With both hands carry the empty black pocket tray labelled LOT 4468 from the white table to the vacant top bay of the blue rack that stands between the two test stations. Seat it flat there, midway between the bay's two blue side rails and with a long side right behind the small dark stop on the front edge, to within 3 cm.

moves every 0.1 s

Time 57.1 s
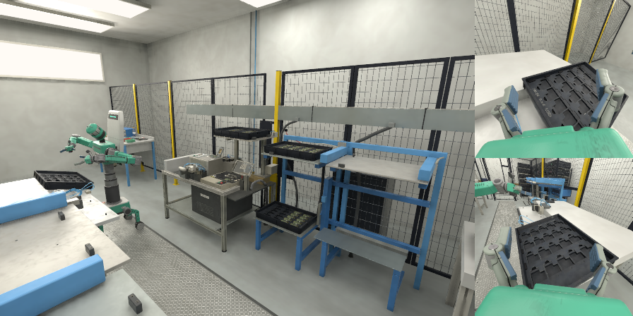C513 R027637926537507407407512464116e000623999 L123638816401507486485467593116e238654879

R500501502 L500500502
R499504498501502500500 L497505500499497502500
R498508493504506500500 L492512497499493505500
R497513488507509500500 L487519494499489507500
R496516485509512501500 L483524492498486509500
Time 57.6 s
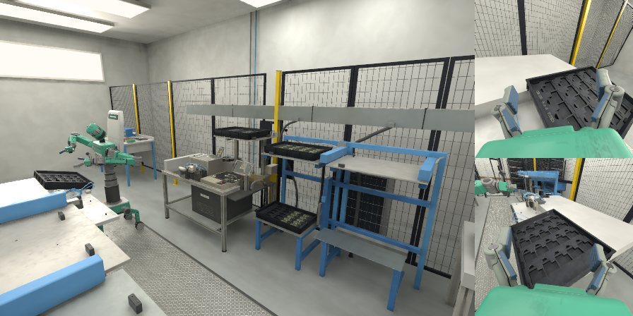C513 R026641922529513405405514473116e000616999 L119643814403500476477467592116e238656879

R495518484509513501500 L481528492499485509500
R495518484509514501500 L481530492500484507500
R494519484510514500500 L481530492502484503500
R494518484510514500493 L481530493504484499493
R494518485510514500500 L484528495505486494500
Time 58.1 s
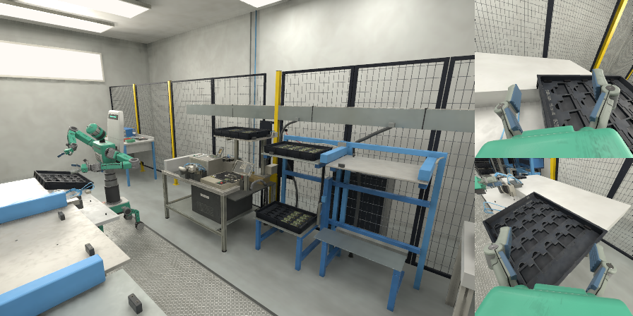C513 R023650913506530405401516499116e000596999 L109658810414495450455463581109e233661873

R495518486510514500483 L487525497506488490491
R495518487510513500500e530467461 L491521499507491488500
R495518487510513500486e532469461 L493517500507493488490
R496517488510513500500 L495514501506494488500
R496517488510513500491 L496512502506495488491
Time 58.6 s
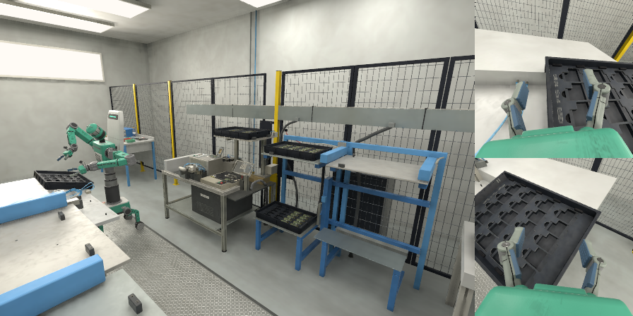C513 R020659905485546413404514524085e000582999 L105668809423518439437466570086e228649865

R495518490511512500500 L497511502506496487500
R496518491511512499490 L498511503506497486490
R496517493511512499500 L499511504507497485500
R496518494512512499491 L500510505508497484491
R496517497512511498500 L501509506508498483500
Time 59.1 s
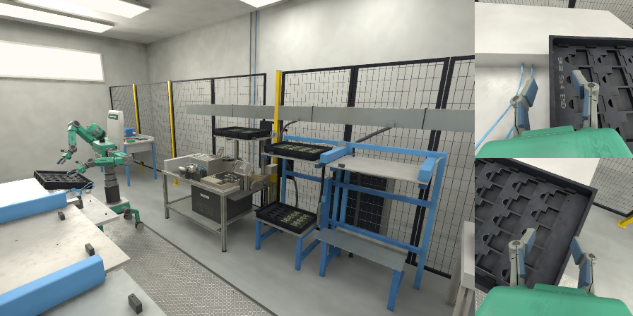C513 R018668900469563429412509547061e012573995 L105673810435544439425476562061e224647859

R496516500511510498492e543488477 L503509507508498482492
R497514504511509498500e542490481 L504508508508499482500
R497513507510509498500e538493484 L505507510508500483500
R498512510509508497500 L508507512508501483500
R498511514509507497500 L510506514509502483500
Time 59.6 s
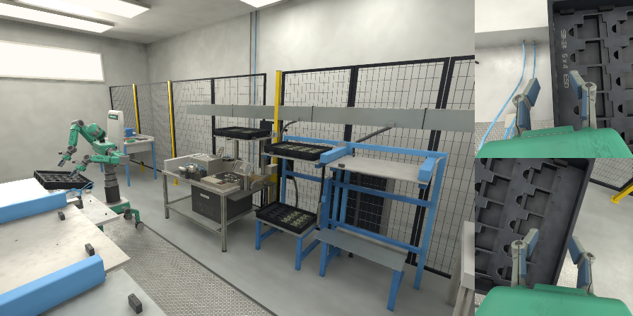C513 R017675903462576447421503561052e030569986 L108677814453570447420492560053e218646853

R499510520509506496500 L513504516509504484500
R500510527510506495500 L517503519509506485500
R501509530509505494500 L518503521509507487500
R500507530508504495500 L516501519507506490500
R499505522505503496500 L511501513504504494500
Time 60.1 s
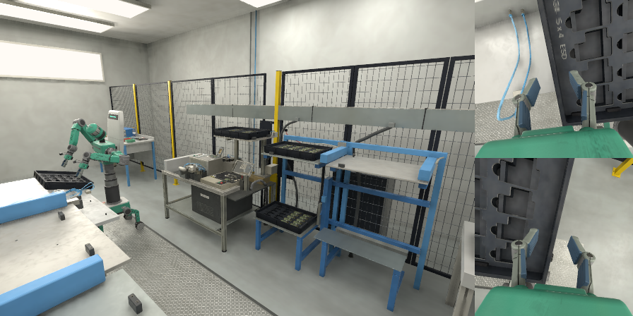C513 R017678915465586462426500568052e032567989 L116678823466586462426500568053e217646853

R500503511 L505501506502502498500
L501501502
hold
hold
hold
R500502502
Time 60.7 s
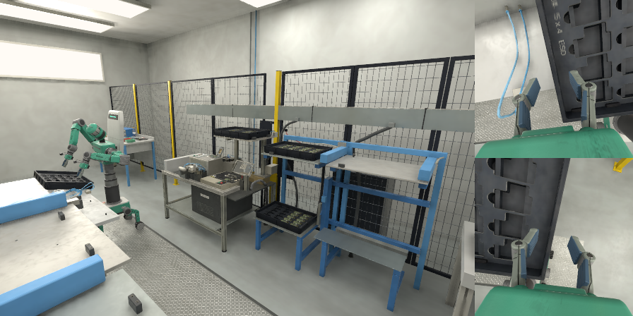C513 R017678917466587463427500568052e030567991 L117678823466587463427500568053e218646854

R500502503 L500500502
hold
hold
R498502500 L499501500
R490505491 L491504491
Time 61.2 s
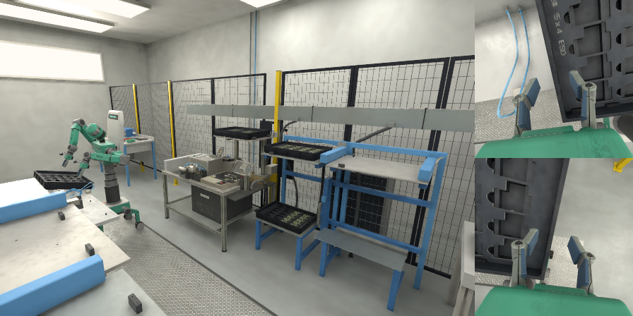C513 R016679917466587463427500568052e030567991 L117678823466586463427500568053e218646854

R482509481 L482508482
R478517476 L478516476
R479523477500500501488 L479522477499500500488
R483525481 L483525482
R487524485 L487524486
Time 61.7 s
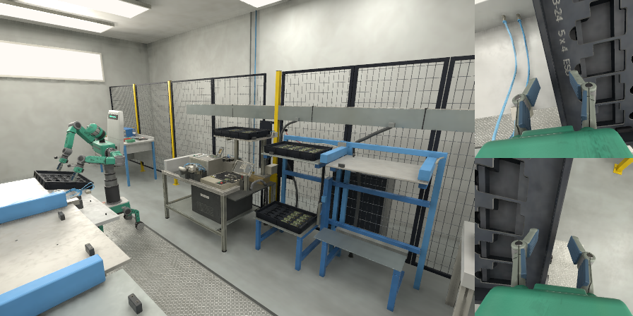C513 R007687906465587464427499568052e024575980 L107687813466587463427501568053e208646846

R490521490 L490520490
R493516495 L493516494500500500500
R497509499 L497508498
hold
hold
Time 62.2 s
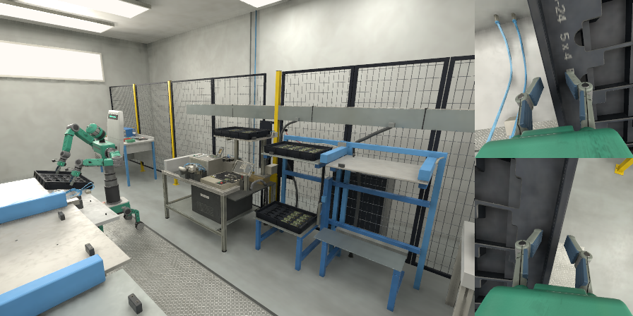C513 R003694902465586464427499568040e022580974 L104694809466587463427500568041e205647844

R501501502500500500460 L500500502500500500460
R500501501
R500501501
hold
hold
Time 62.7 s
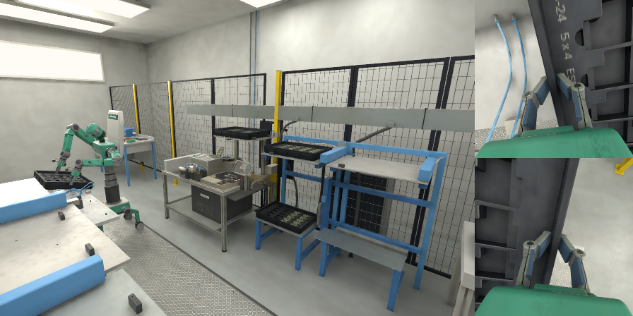C513 R004694902465586464427499568011e022580974 L104694809466587463427500568012e205647844

hold
hold
hold
R501492504e502494506 L501491504
R502480507e501489515 L502479506
R501464512e494482530 L500462511
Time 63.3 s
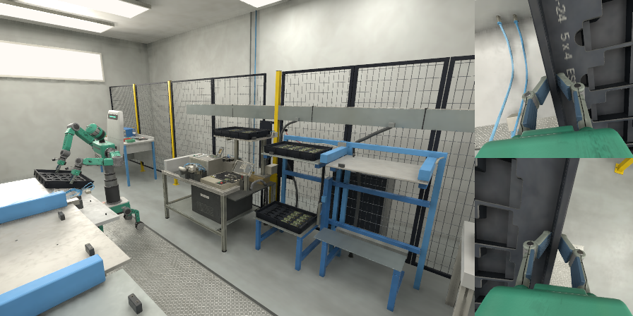C513 R004689903466587464427499568012e023578977 L104689810466587464427500568012e206647845

R498452518500500499500e486481542 L496450516500500500500e492495495
R492448523500501498500e480483549 L489447519501501499500
R486451525501501498500 L482450520501501498500
R480456526501501498500 L476454522501501499500
R477459528501501498500 L473457524501501499500
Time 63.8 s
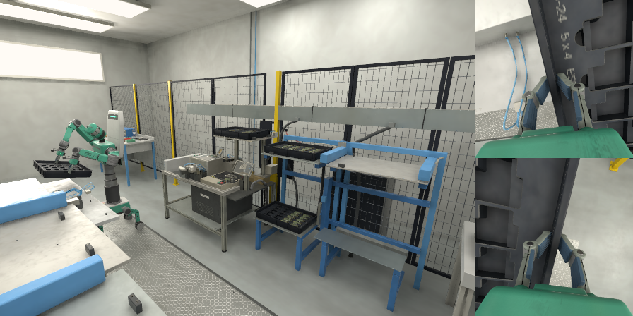C513 R000665915468589467428500569012e013570999 L097665820469589467428500569012e196642839

R474463530501501498500 L470461526501502499500
R471465532501502499500 L467465527501502499500
R468470534501502499500 L464470529501502499500e452484488
R467474534501501499500 L463474530501501499500
R467480534502501499500 L465480531502501499500
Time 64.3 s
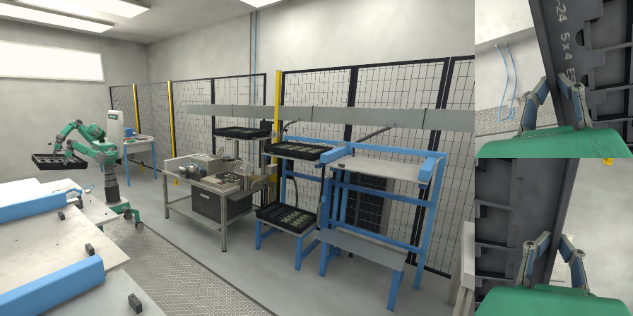C513 R000650931471591471429500571012e004573999 L079650834471591471429501571012e173634833

R470485532502501499500 L468485529501501499500
R477491527501501499500 L475492524501501499500
R484495521 L482495519
R492497512500501500500 L491498511
R498498505
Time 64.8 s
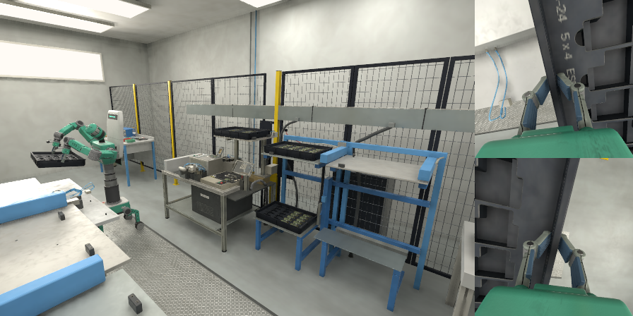C513 R000647941472592473430500572012e000577999 L068647843473592472430501571012e159628833

hold
hold
hold
hold
R502498502 L503498502
hold
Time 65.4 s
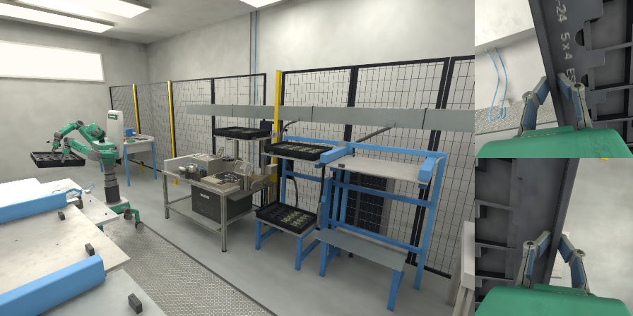C513 R000647941472592473430500572012e000577999 L069647843473592472430501571012e159628833

hold
L502499501
hold
R501498501
R501496502e501496496 L501496501
R501492502e501492497 L501492501e497496499
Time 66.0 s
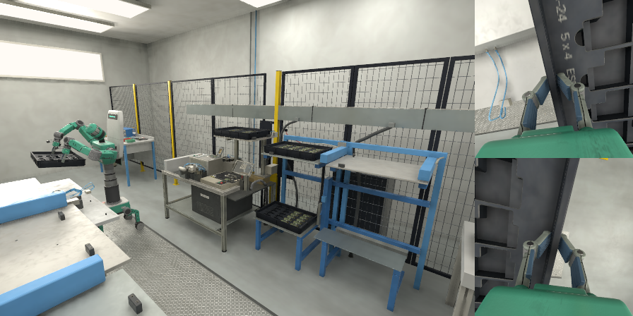C513 R000646941472592473430500572012e000576999 L069646843473592473430500571012e159628833

R501487502e500488497 L501487502e497491499
R501483502e499484497 L502483502e498485500
R501478502e499480497 L502478502e499479500
R501474502e500478498 L502474502e498476500
R501471502e500478499 L501470502e497474501
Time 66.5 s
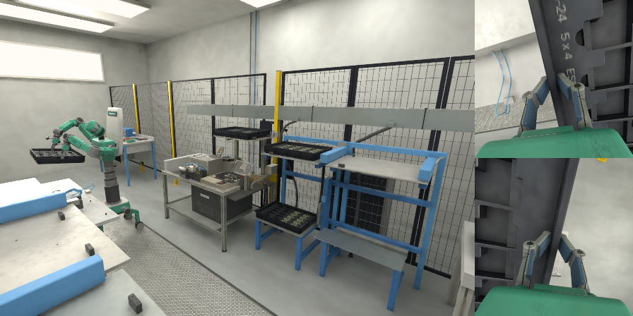C513 R000636941472592473430500572012e000568999 L069636843473592473430500571012e158620833

R501473502e500478498 L501473501e498475501
R501475502e500478498 L501475501e498476500
R501477502e499478497 L502477501e499478500
R501476502e499478498 L502476501e498477500
R501477502e499478497 L502476502e498477500
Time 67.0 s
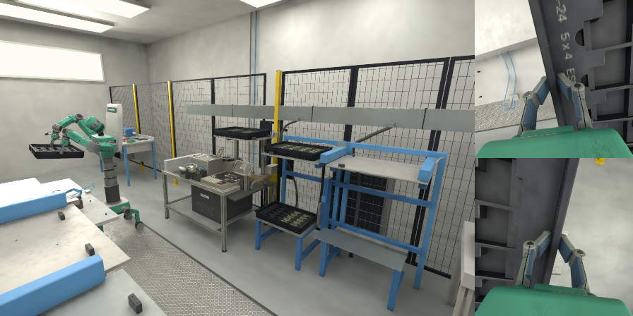C513 R000624941472592473430500572012e000556999 L069624843473592473430500571012e158608833

R501478502e499478497 L501477502e499477500
R501477502e499478497 L501477502e499477500
R501478502e499478497 L501477502e499478500
R502476502e499478497 L502476502e499477500
R502476502e499478497 L502476502e499477500
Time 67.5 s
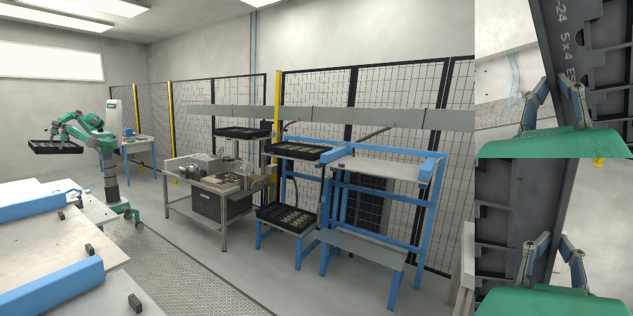C513 R000612941472592473430500572012e000545999 L069612843473592472430501571012e158596833

R501476502e499478497 L502477502e499477500
R501477502e499478497 L501476501e498477500
R501477502e499478497 L501476501e498477500
R501476502e500478497 L501476502e498477500
R501476502e500478497 L502477502e499478500
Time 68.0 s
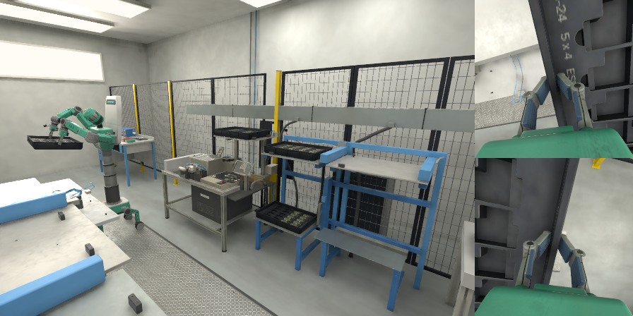C513 R000601941472592473430500572012e000533999 L069601843473592473430500571012e158585833

R502478502e499479497 L502478502e499478500
R502477502e499479497 L502477502e498478500
R501478502e499479497 L501477502e498478500
R501477502e499478497 L501476502e498478500
R501477503e499478497 L501477502e498477500
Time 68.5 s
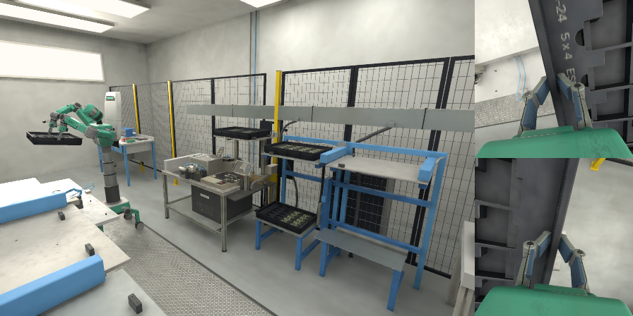C513 R000590941472592473430500572012e000522999 L069590843473592472430501571012e158574833

R501477503e499478497 L502478502e499478500
R502480502e499478496 L502480502e499479500
R502485502e498481495 L502484502e499483500
R501490502e497488495 L502490502e499489500
L501495502
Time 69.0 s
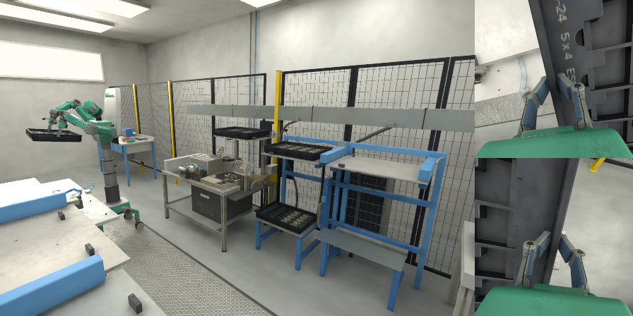C513 R000582941472592473430500572012e000512999 L069583843473592472430500571012e159565832

hold
hold
hold
hold
hold
B501503503
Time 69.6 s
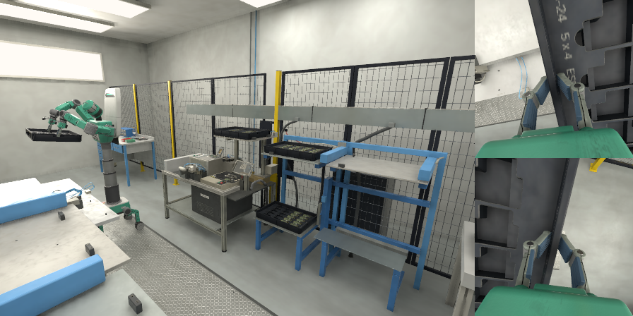C513 R000582941472592473430500572012e000512999 L069582843473592472430501571012e158565833

B503508509
B506514516
B509520523
B512527530
B514534536
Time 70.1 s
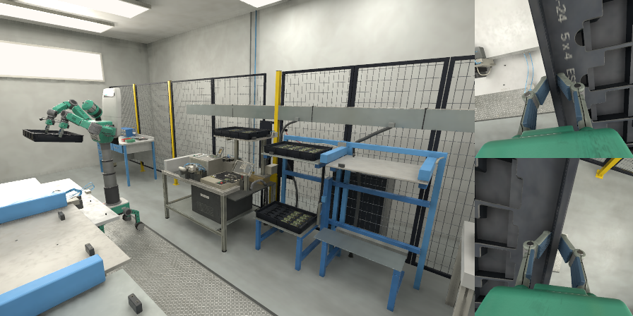C513 R000583922474592470425500566012e000512999 L082582831475592470425501566012e172565828

B516539543
B518543549
B520548555
B521553560
B522557564
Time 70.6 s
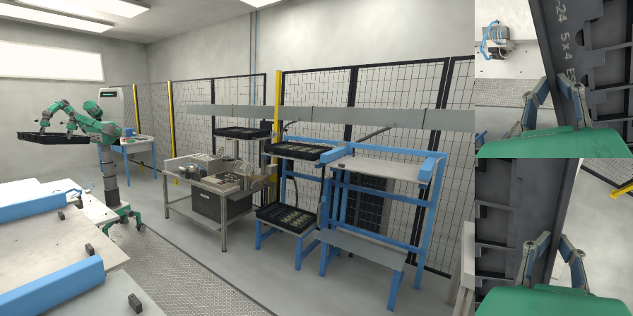C513 R004583873480592466414500551012e004511978 L122582804481592466414501550012e208565819

B523561568
B525565572
B526568576
B526570578
B526572579
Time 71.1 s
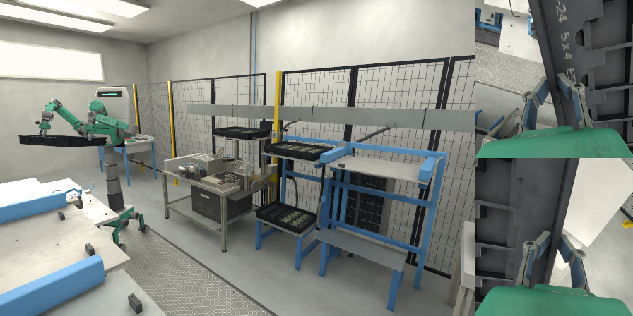C513 R052583816490592462403500526012e024511919 L184582780491592463403501526012e262565817

R503497504 B527572580
B527573581
B527572580
B526571579
B526570578
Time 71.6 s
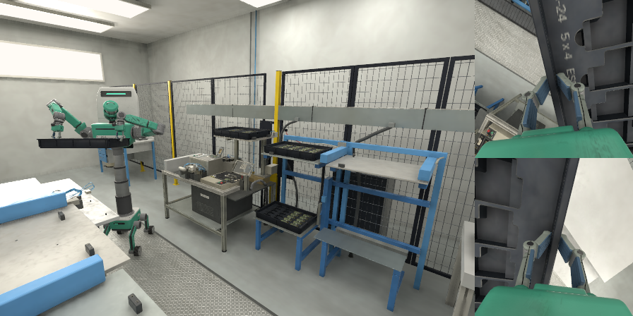C513 R119582771501592461400500498012e062512862 L256582775502592461400501497012e319565832

B525568576
B525565573
B524562570
B522558565
B521554561
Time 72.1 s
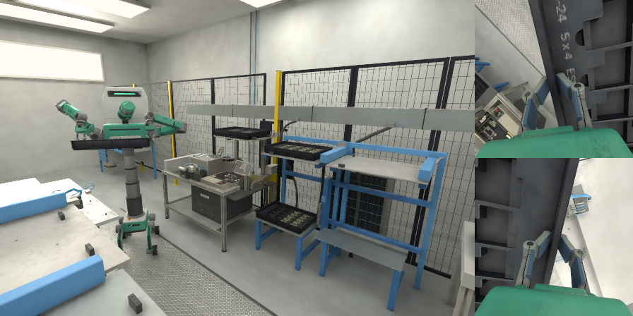C513 R187582750510592462404500473012e108512822 L318583787511592463404500473012e365564858

B520549555
B518545550
B515539544
B514533538
B512527531
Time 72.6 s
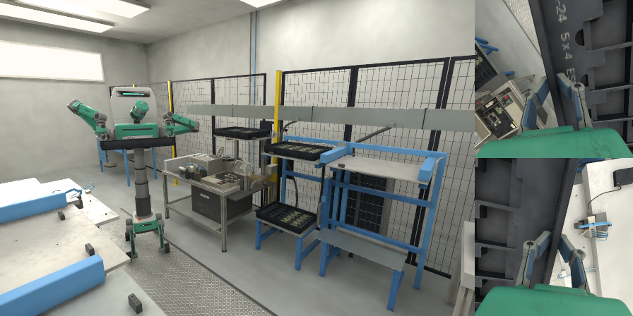C513 R231582745516592464409500458012e143513802 L355582803517592465410500457012e391564879

B509522525
B506515518
B504509510
hold
B503501501
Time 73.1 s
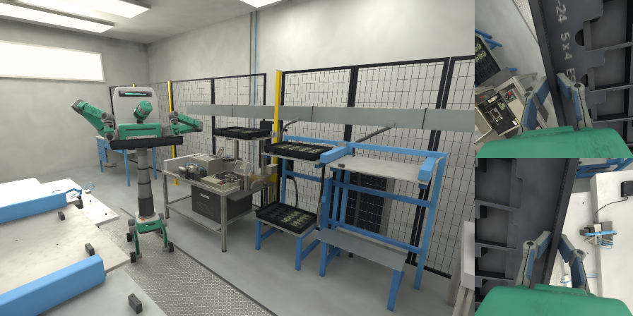C513 R244582745518592465411500454012e156513797 L365582808518592466412500453012e399564888

B507500502
B512501503
B516501505
B521502506
B525502507
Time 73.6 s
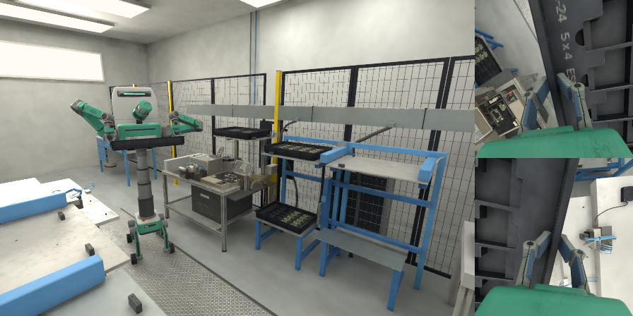C513 R249582738519592465412500452012e161513790 L369582804519592466412501452012e402564885

B529503508
B533503510
B537503511
B541503512
B545503514
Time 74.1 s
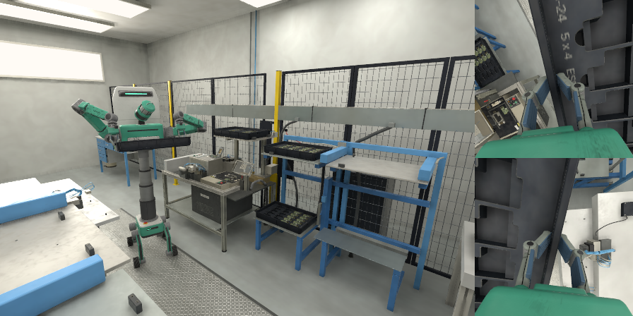C513 R265582723520592466414500449012e175513772 L383582793520592467414500449012e412564876

B549504515
B552504516
B555505516
B558505518
B562505520
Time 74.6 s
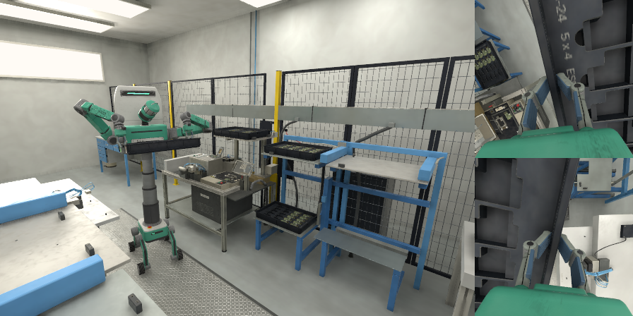C513 R291582700522592467417500444012e197513746 L404582777522592468417500444012e428564863

B565504520
B567505520
B569507520
B571508521
B573508522
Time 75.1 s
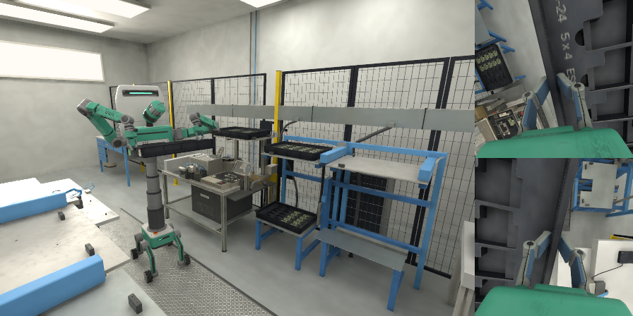C513 R323582674525592469422500438012e226512714 L430582759525592470422501438012e448564849

L503500503 B574509522
B576509522
B578508523
B578507524
B579507524
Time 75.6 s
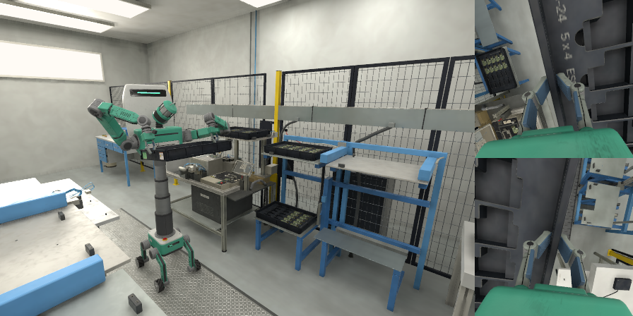C513 R364582649527592471427500432012e263512681 L464582743527592472427501431012e473564833

B580507524
B580507524
B580508524
B580508524
B579508524
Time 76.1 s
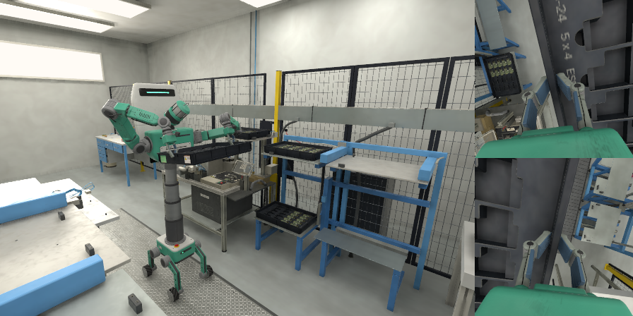C513 R407582625529592474433500426012e304512648 L498582727529592475433501425012e500564819

B578508523
B577508523
B576507523
B574507523
B573507522
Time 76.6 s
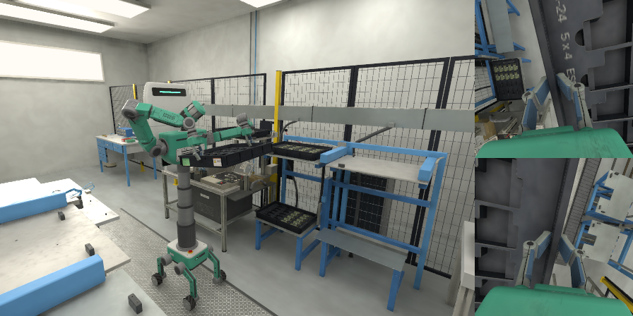C513 R450582607531592476440500420012e346512621 L533582716531592477440501420012e527564807

B572507521
B569506521
B566506520
B563505519
B561505519
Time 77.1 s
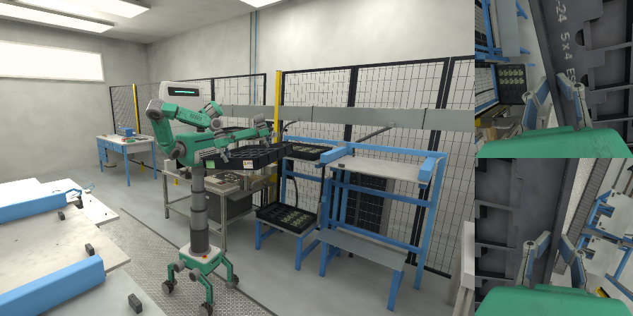C513 R492583595532592478446499416012e384512600 L566583710532592479446500416012e552564799

B558505518
B555505516
B552504515
B549504515
B545505514
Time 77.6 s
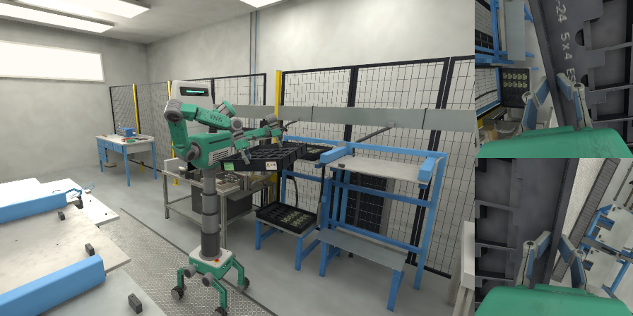C513 R521582585534592481450500413012e414512584 L588582703534592481451501413012e572563792

B540505512
B537504511
B533503510
B529502509
B524501507
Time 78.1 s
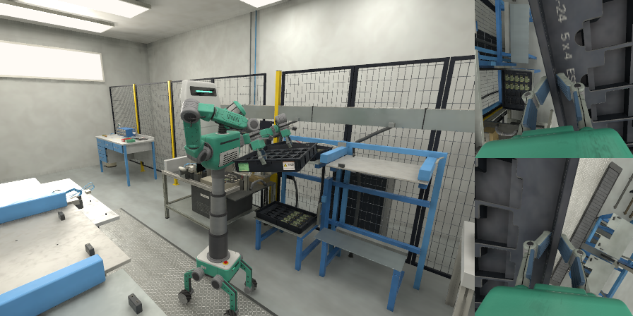C513 R542582582535592482454500411012e436512576 L605582703535592482454500411012e585564790

B520501506
B516501505
B512501503
B507501502
hold
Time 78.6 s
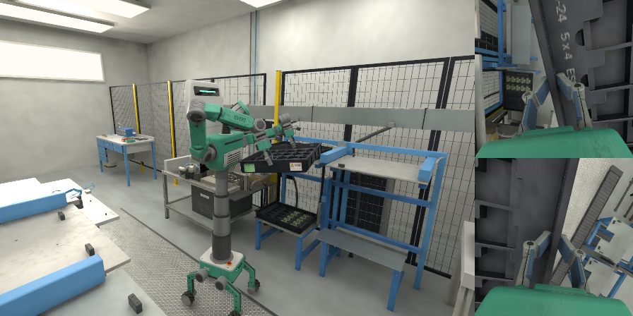C513 R549582579535592482455500411012e445512572 L611582701535592483455501411012e591563788

hold
hold
hold
hold
hold
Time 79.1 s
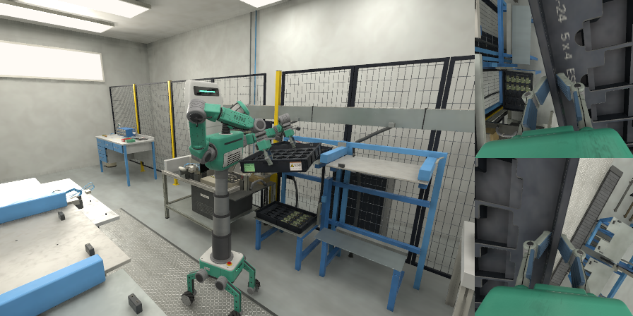C513 R549582580535592482455500411012e445512572 L610582702535592483455500411012e591563789

hold
hold
R497499501
R497499500 B502498502
R497499500 B506495507
B511492512
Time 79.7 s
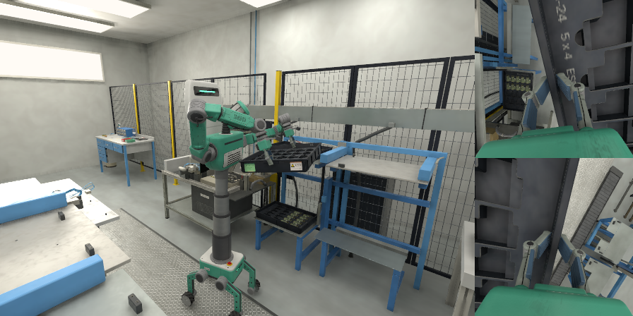C513 R550582580535592482455500410012e447512571 L611582702535592483456500410012e591563788

B515489516
B520485520
B524482524
B528479529
B532476533
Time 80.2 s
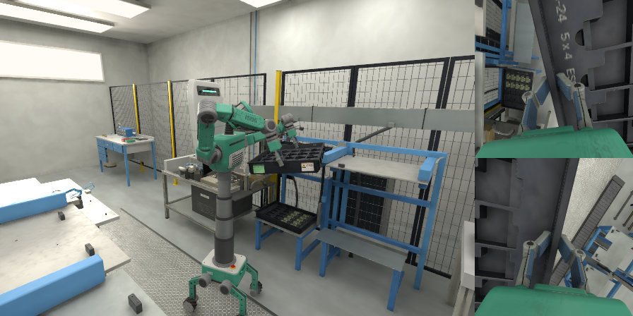C513 R565582574536592485462500407012e462513557 L616582701536592486463501407012e590563785

B536473537
B540471541
B543469545
B546467548
B549465551
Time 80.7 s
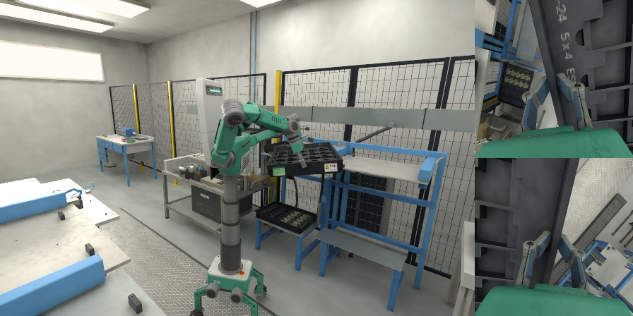C513 R595582567538592491477500403012e496512535 L626582700538592492477501403012e587563780

B553463553
B556461556
B557460559
B559458561
B561457562
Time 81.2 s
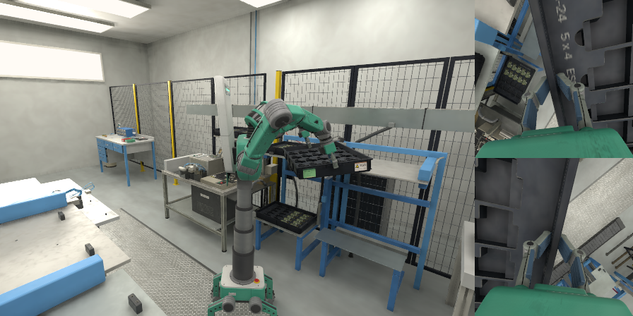C513 R636582565539592499497500400012e546512515 L640582702539592500497501400012e586564772

B563456564
B564456565
B565455566
B565455566
B564455566
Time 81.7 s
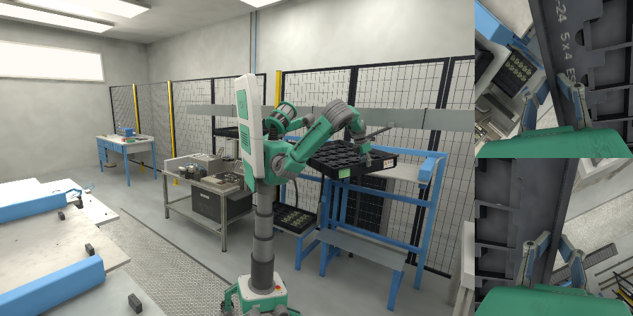C513 R684583573538592508520500402012e608512504 L656582707538592509521501402012e586564763

B565455566
B564456565
B563456564
B562457563
B561458562
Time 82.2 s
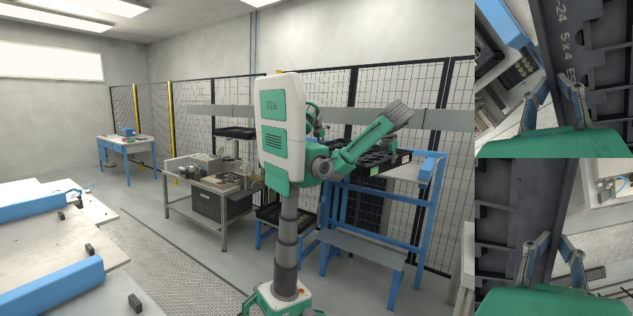C513 R728583592535592517542500409012e669512507 L670583716535592517543501410012e587564755

B558458558
B556460557
B554462556
B551465553
B548466550
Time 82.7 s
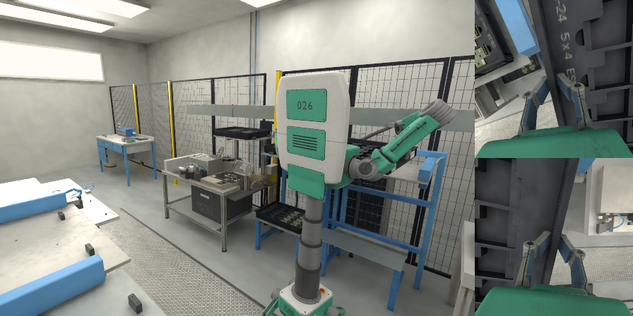C513 R761582616532592524560500420012e720511521 L679582726531592524560501420012e590564748

B545468546
B542469543
B538472539
B534475536
B530478531
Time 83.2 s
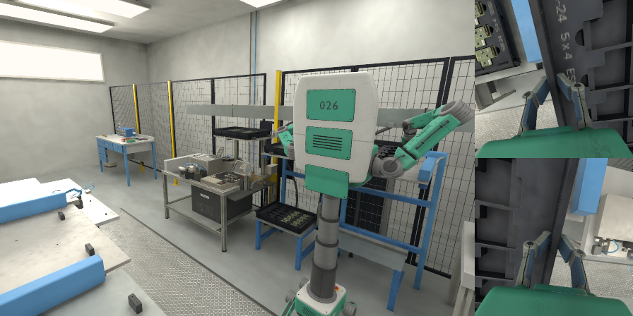C513 R783583639527592528571500430012e757511538 L686582734527592528571501430012e594564743

B526480527
B522484523
B518487519
B513490514
B508493509
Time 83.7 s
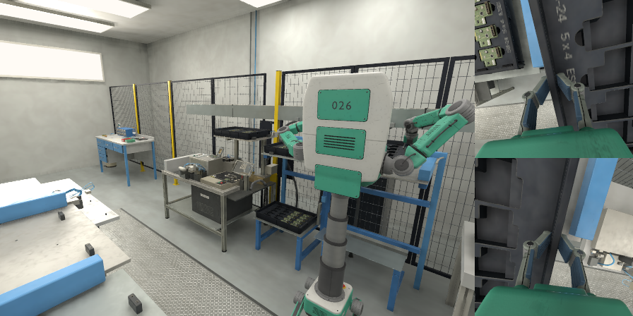C513 R793583652525592530576500436012e774511549 L688582740524592530577501436012e596564740

B504497504
hold
hold
hold
hold
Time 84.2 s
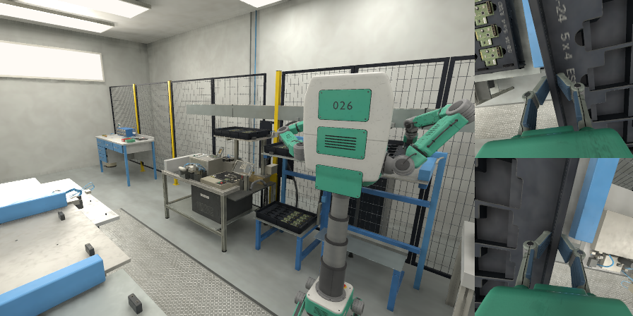C513 R793582653525592530577500436012e776511550 L688582740524592530577501436012e596564740

hold
hold
hold
R507499502 L507499503500500500500e514497501
R516499508499501501500 L518499511499501501500e522493501
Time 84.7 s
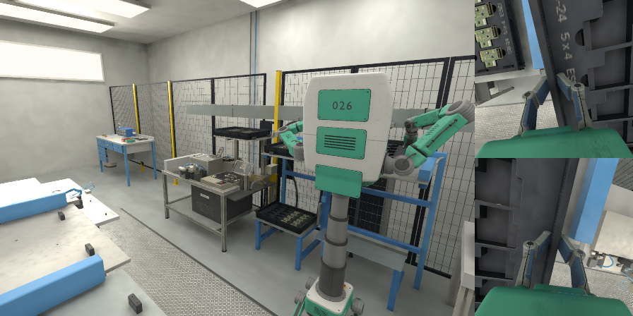C513 R795582654525592530577500436012e777511551 L690582741524592530577501436012e597563740

R527500515498501502500 L531498520498501502500e534491501
R534500519498502502500 L539498525498501502500e543494501
R537500521498502502500 L542499527498501502500e549497500
R536500521498502502500 L540499527498501502500e550499498
R533500521498502502500 L538500528498501502500e553502496
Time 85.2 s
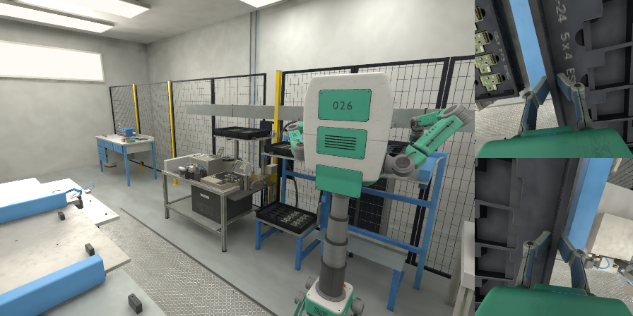C513 R813583665521595524575500434012e783517564 L710583756520595524575501434012e615559740

R532501522499502501500 L537502529498501501500e555502493
R532503524499502501500 L537505530498501501500
R531507524498502501500 L535507529498501501500
R529512523499502501500 L532513528498501501500
R525520522499502500500 L528520525499501501500
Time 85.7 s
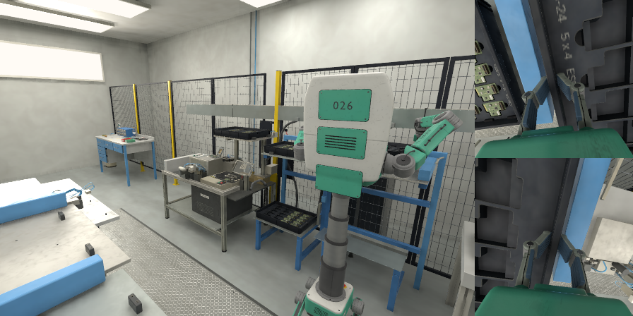C513 R830588679517597519573500432012e787526583 L730588772517597519573500432012e638559735

R519529517 L520529518
R513535512 L511536512
R505536505501500499500 L504538505
R500533501 L499535501
R497527498 L496529498
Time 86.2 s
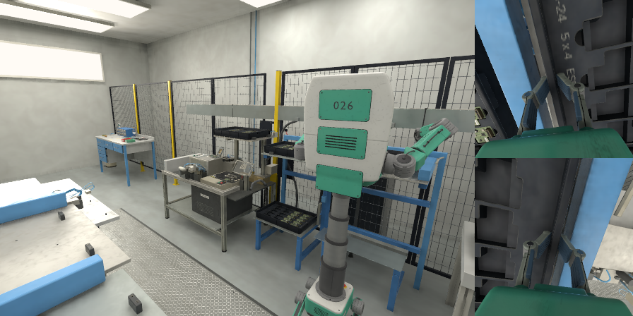C513 R836607684518597519573500432012e791537592 L737606778517597519573501432012e646567734

R496523497 L495524497
R496517497 L495518496
R496514496 L495514497
R497508497 L496510497
R497506497 L496507497
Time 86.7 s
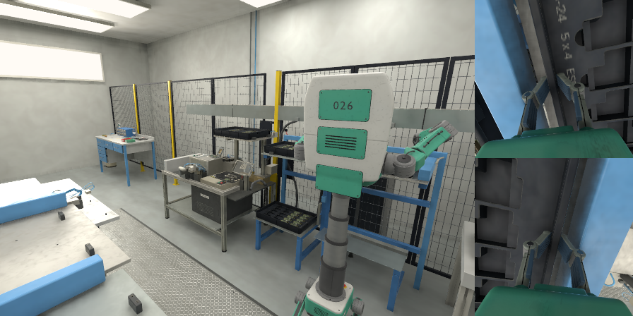C513 R836615684518597519573500432012e793540593 L736615777517597519573501432012e644572735

R497503497 L496504497
hold
hold
R498505498499500500513 L497505498500500501513
R498504498 L497504498
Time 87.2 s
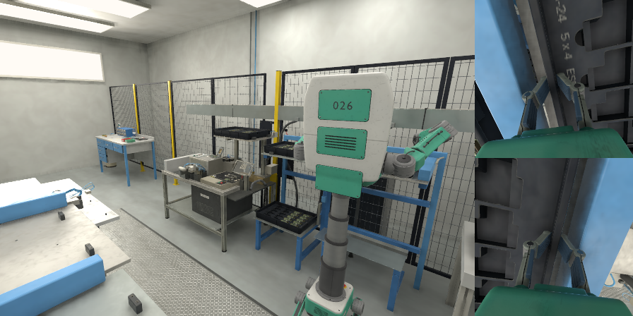C513 R836615684518596519573500432012e793540593 L736615777517597520573501432012e645572735

hold
R498503498 L497503498
hold
R500500496 L498500497
R500500496
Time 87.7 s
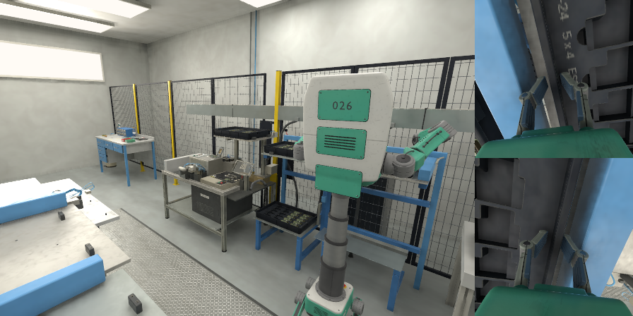C513 R835615684518597519573500432025e793541594 L736615778516597519573501432025e645572735

R500498496 L499497496
R499488495 L498488495
R498476493e495501511 L496476494500500499500
R493462490502500499500 L493462491501500498500
R488454487503500497540 L488454488503500497540
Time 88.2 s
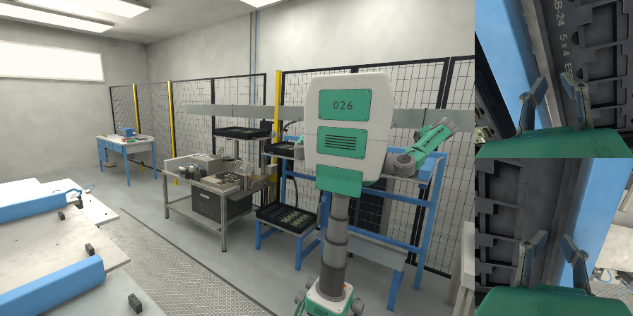C513 R835604682519596520573500432025e791535591 L735604776518596520573501432025e643568735

R482452482504500496540 L483452481504500497540e495486499
R477455476504500496540 L477455476503500497540
R472462470503500497540 L472463470503500497540
R469469466503500497540 L468470466503500497540
R466477464503501497540 L466478464503500497540
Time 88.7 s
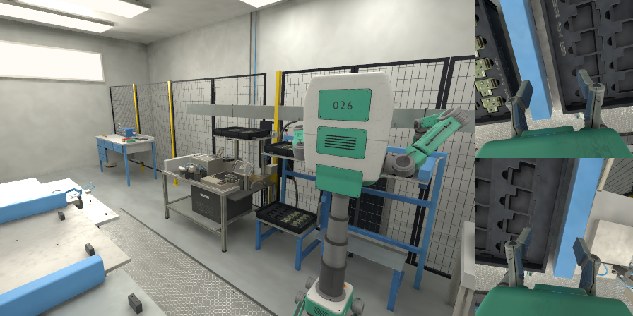C513 R822584669525593527573500432074e786521571 L722584762524593527573501432087e628560738

R467483464503501497540 L467484465503500497540
R472490469502500498532e492491482 L472490470502500497500
R479495477501500499500 L479495477
R489499488 L489499487500500500500
R496501496500500500500
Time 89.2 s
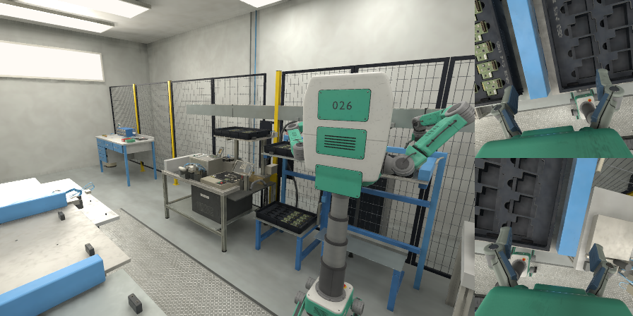C513 R811580657528591530573500431115e780514556 L711580751527591531573501432116e614558740

hold
hold
hold
hold
R498499498
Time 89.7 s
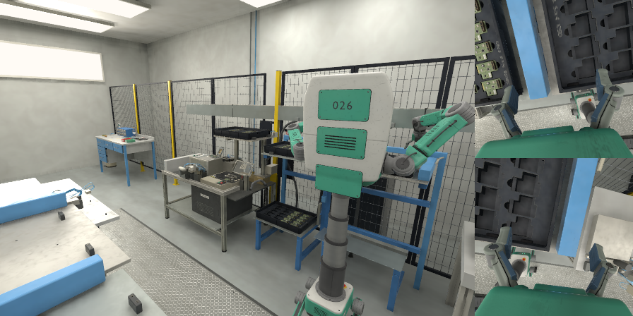C513 R811580657528591530573500432115e780514555 L711580751527592530573501432116e615558739

R498499498 L499500498
hold
hold
hold
hold
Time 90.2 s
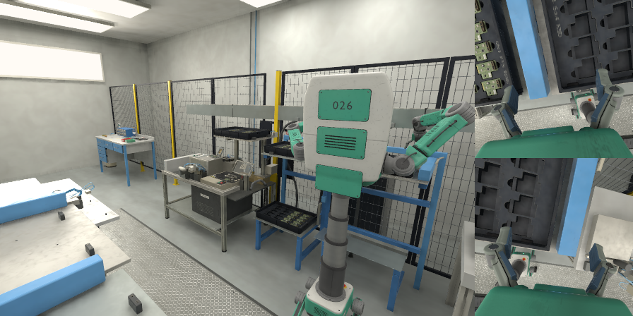C513 R811580657528591530573500432115e780514555 L711580751527592530573501432116e615558739

hold
hold
hold
hold
hold
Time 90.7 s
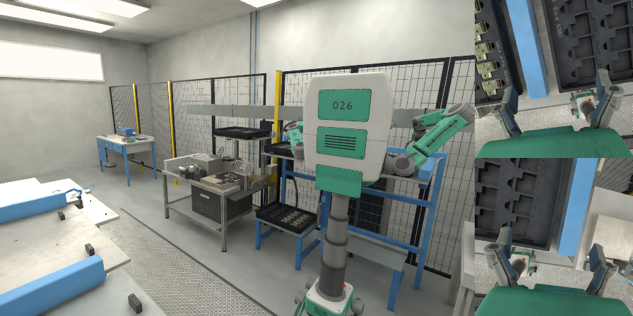C513 R811580657528591530573500432115e780514555 L711580751527592530573501432116e615558739

done
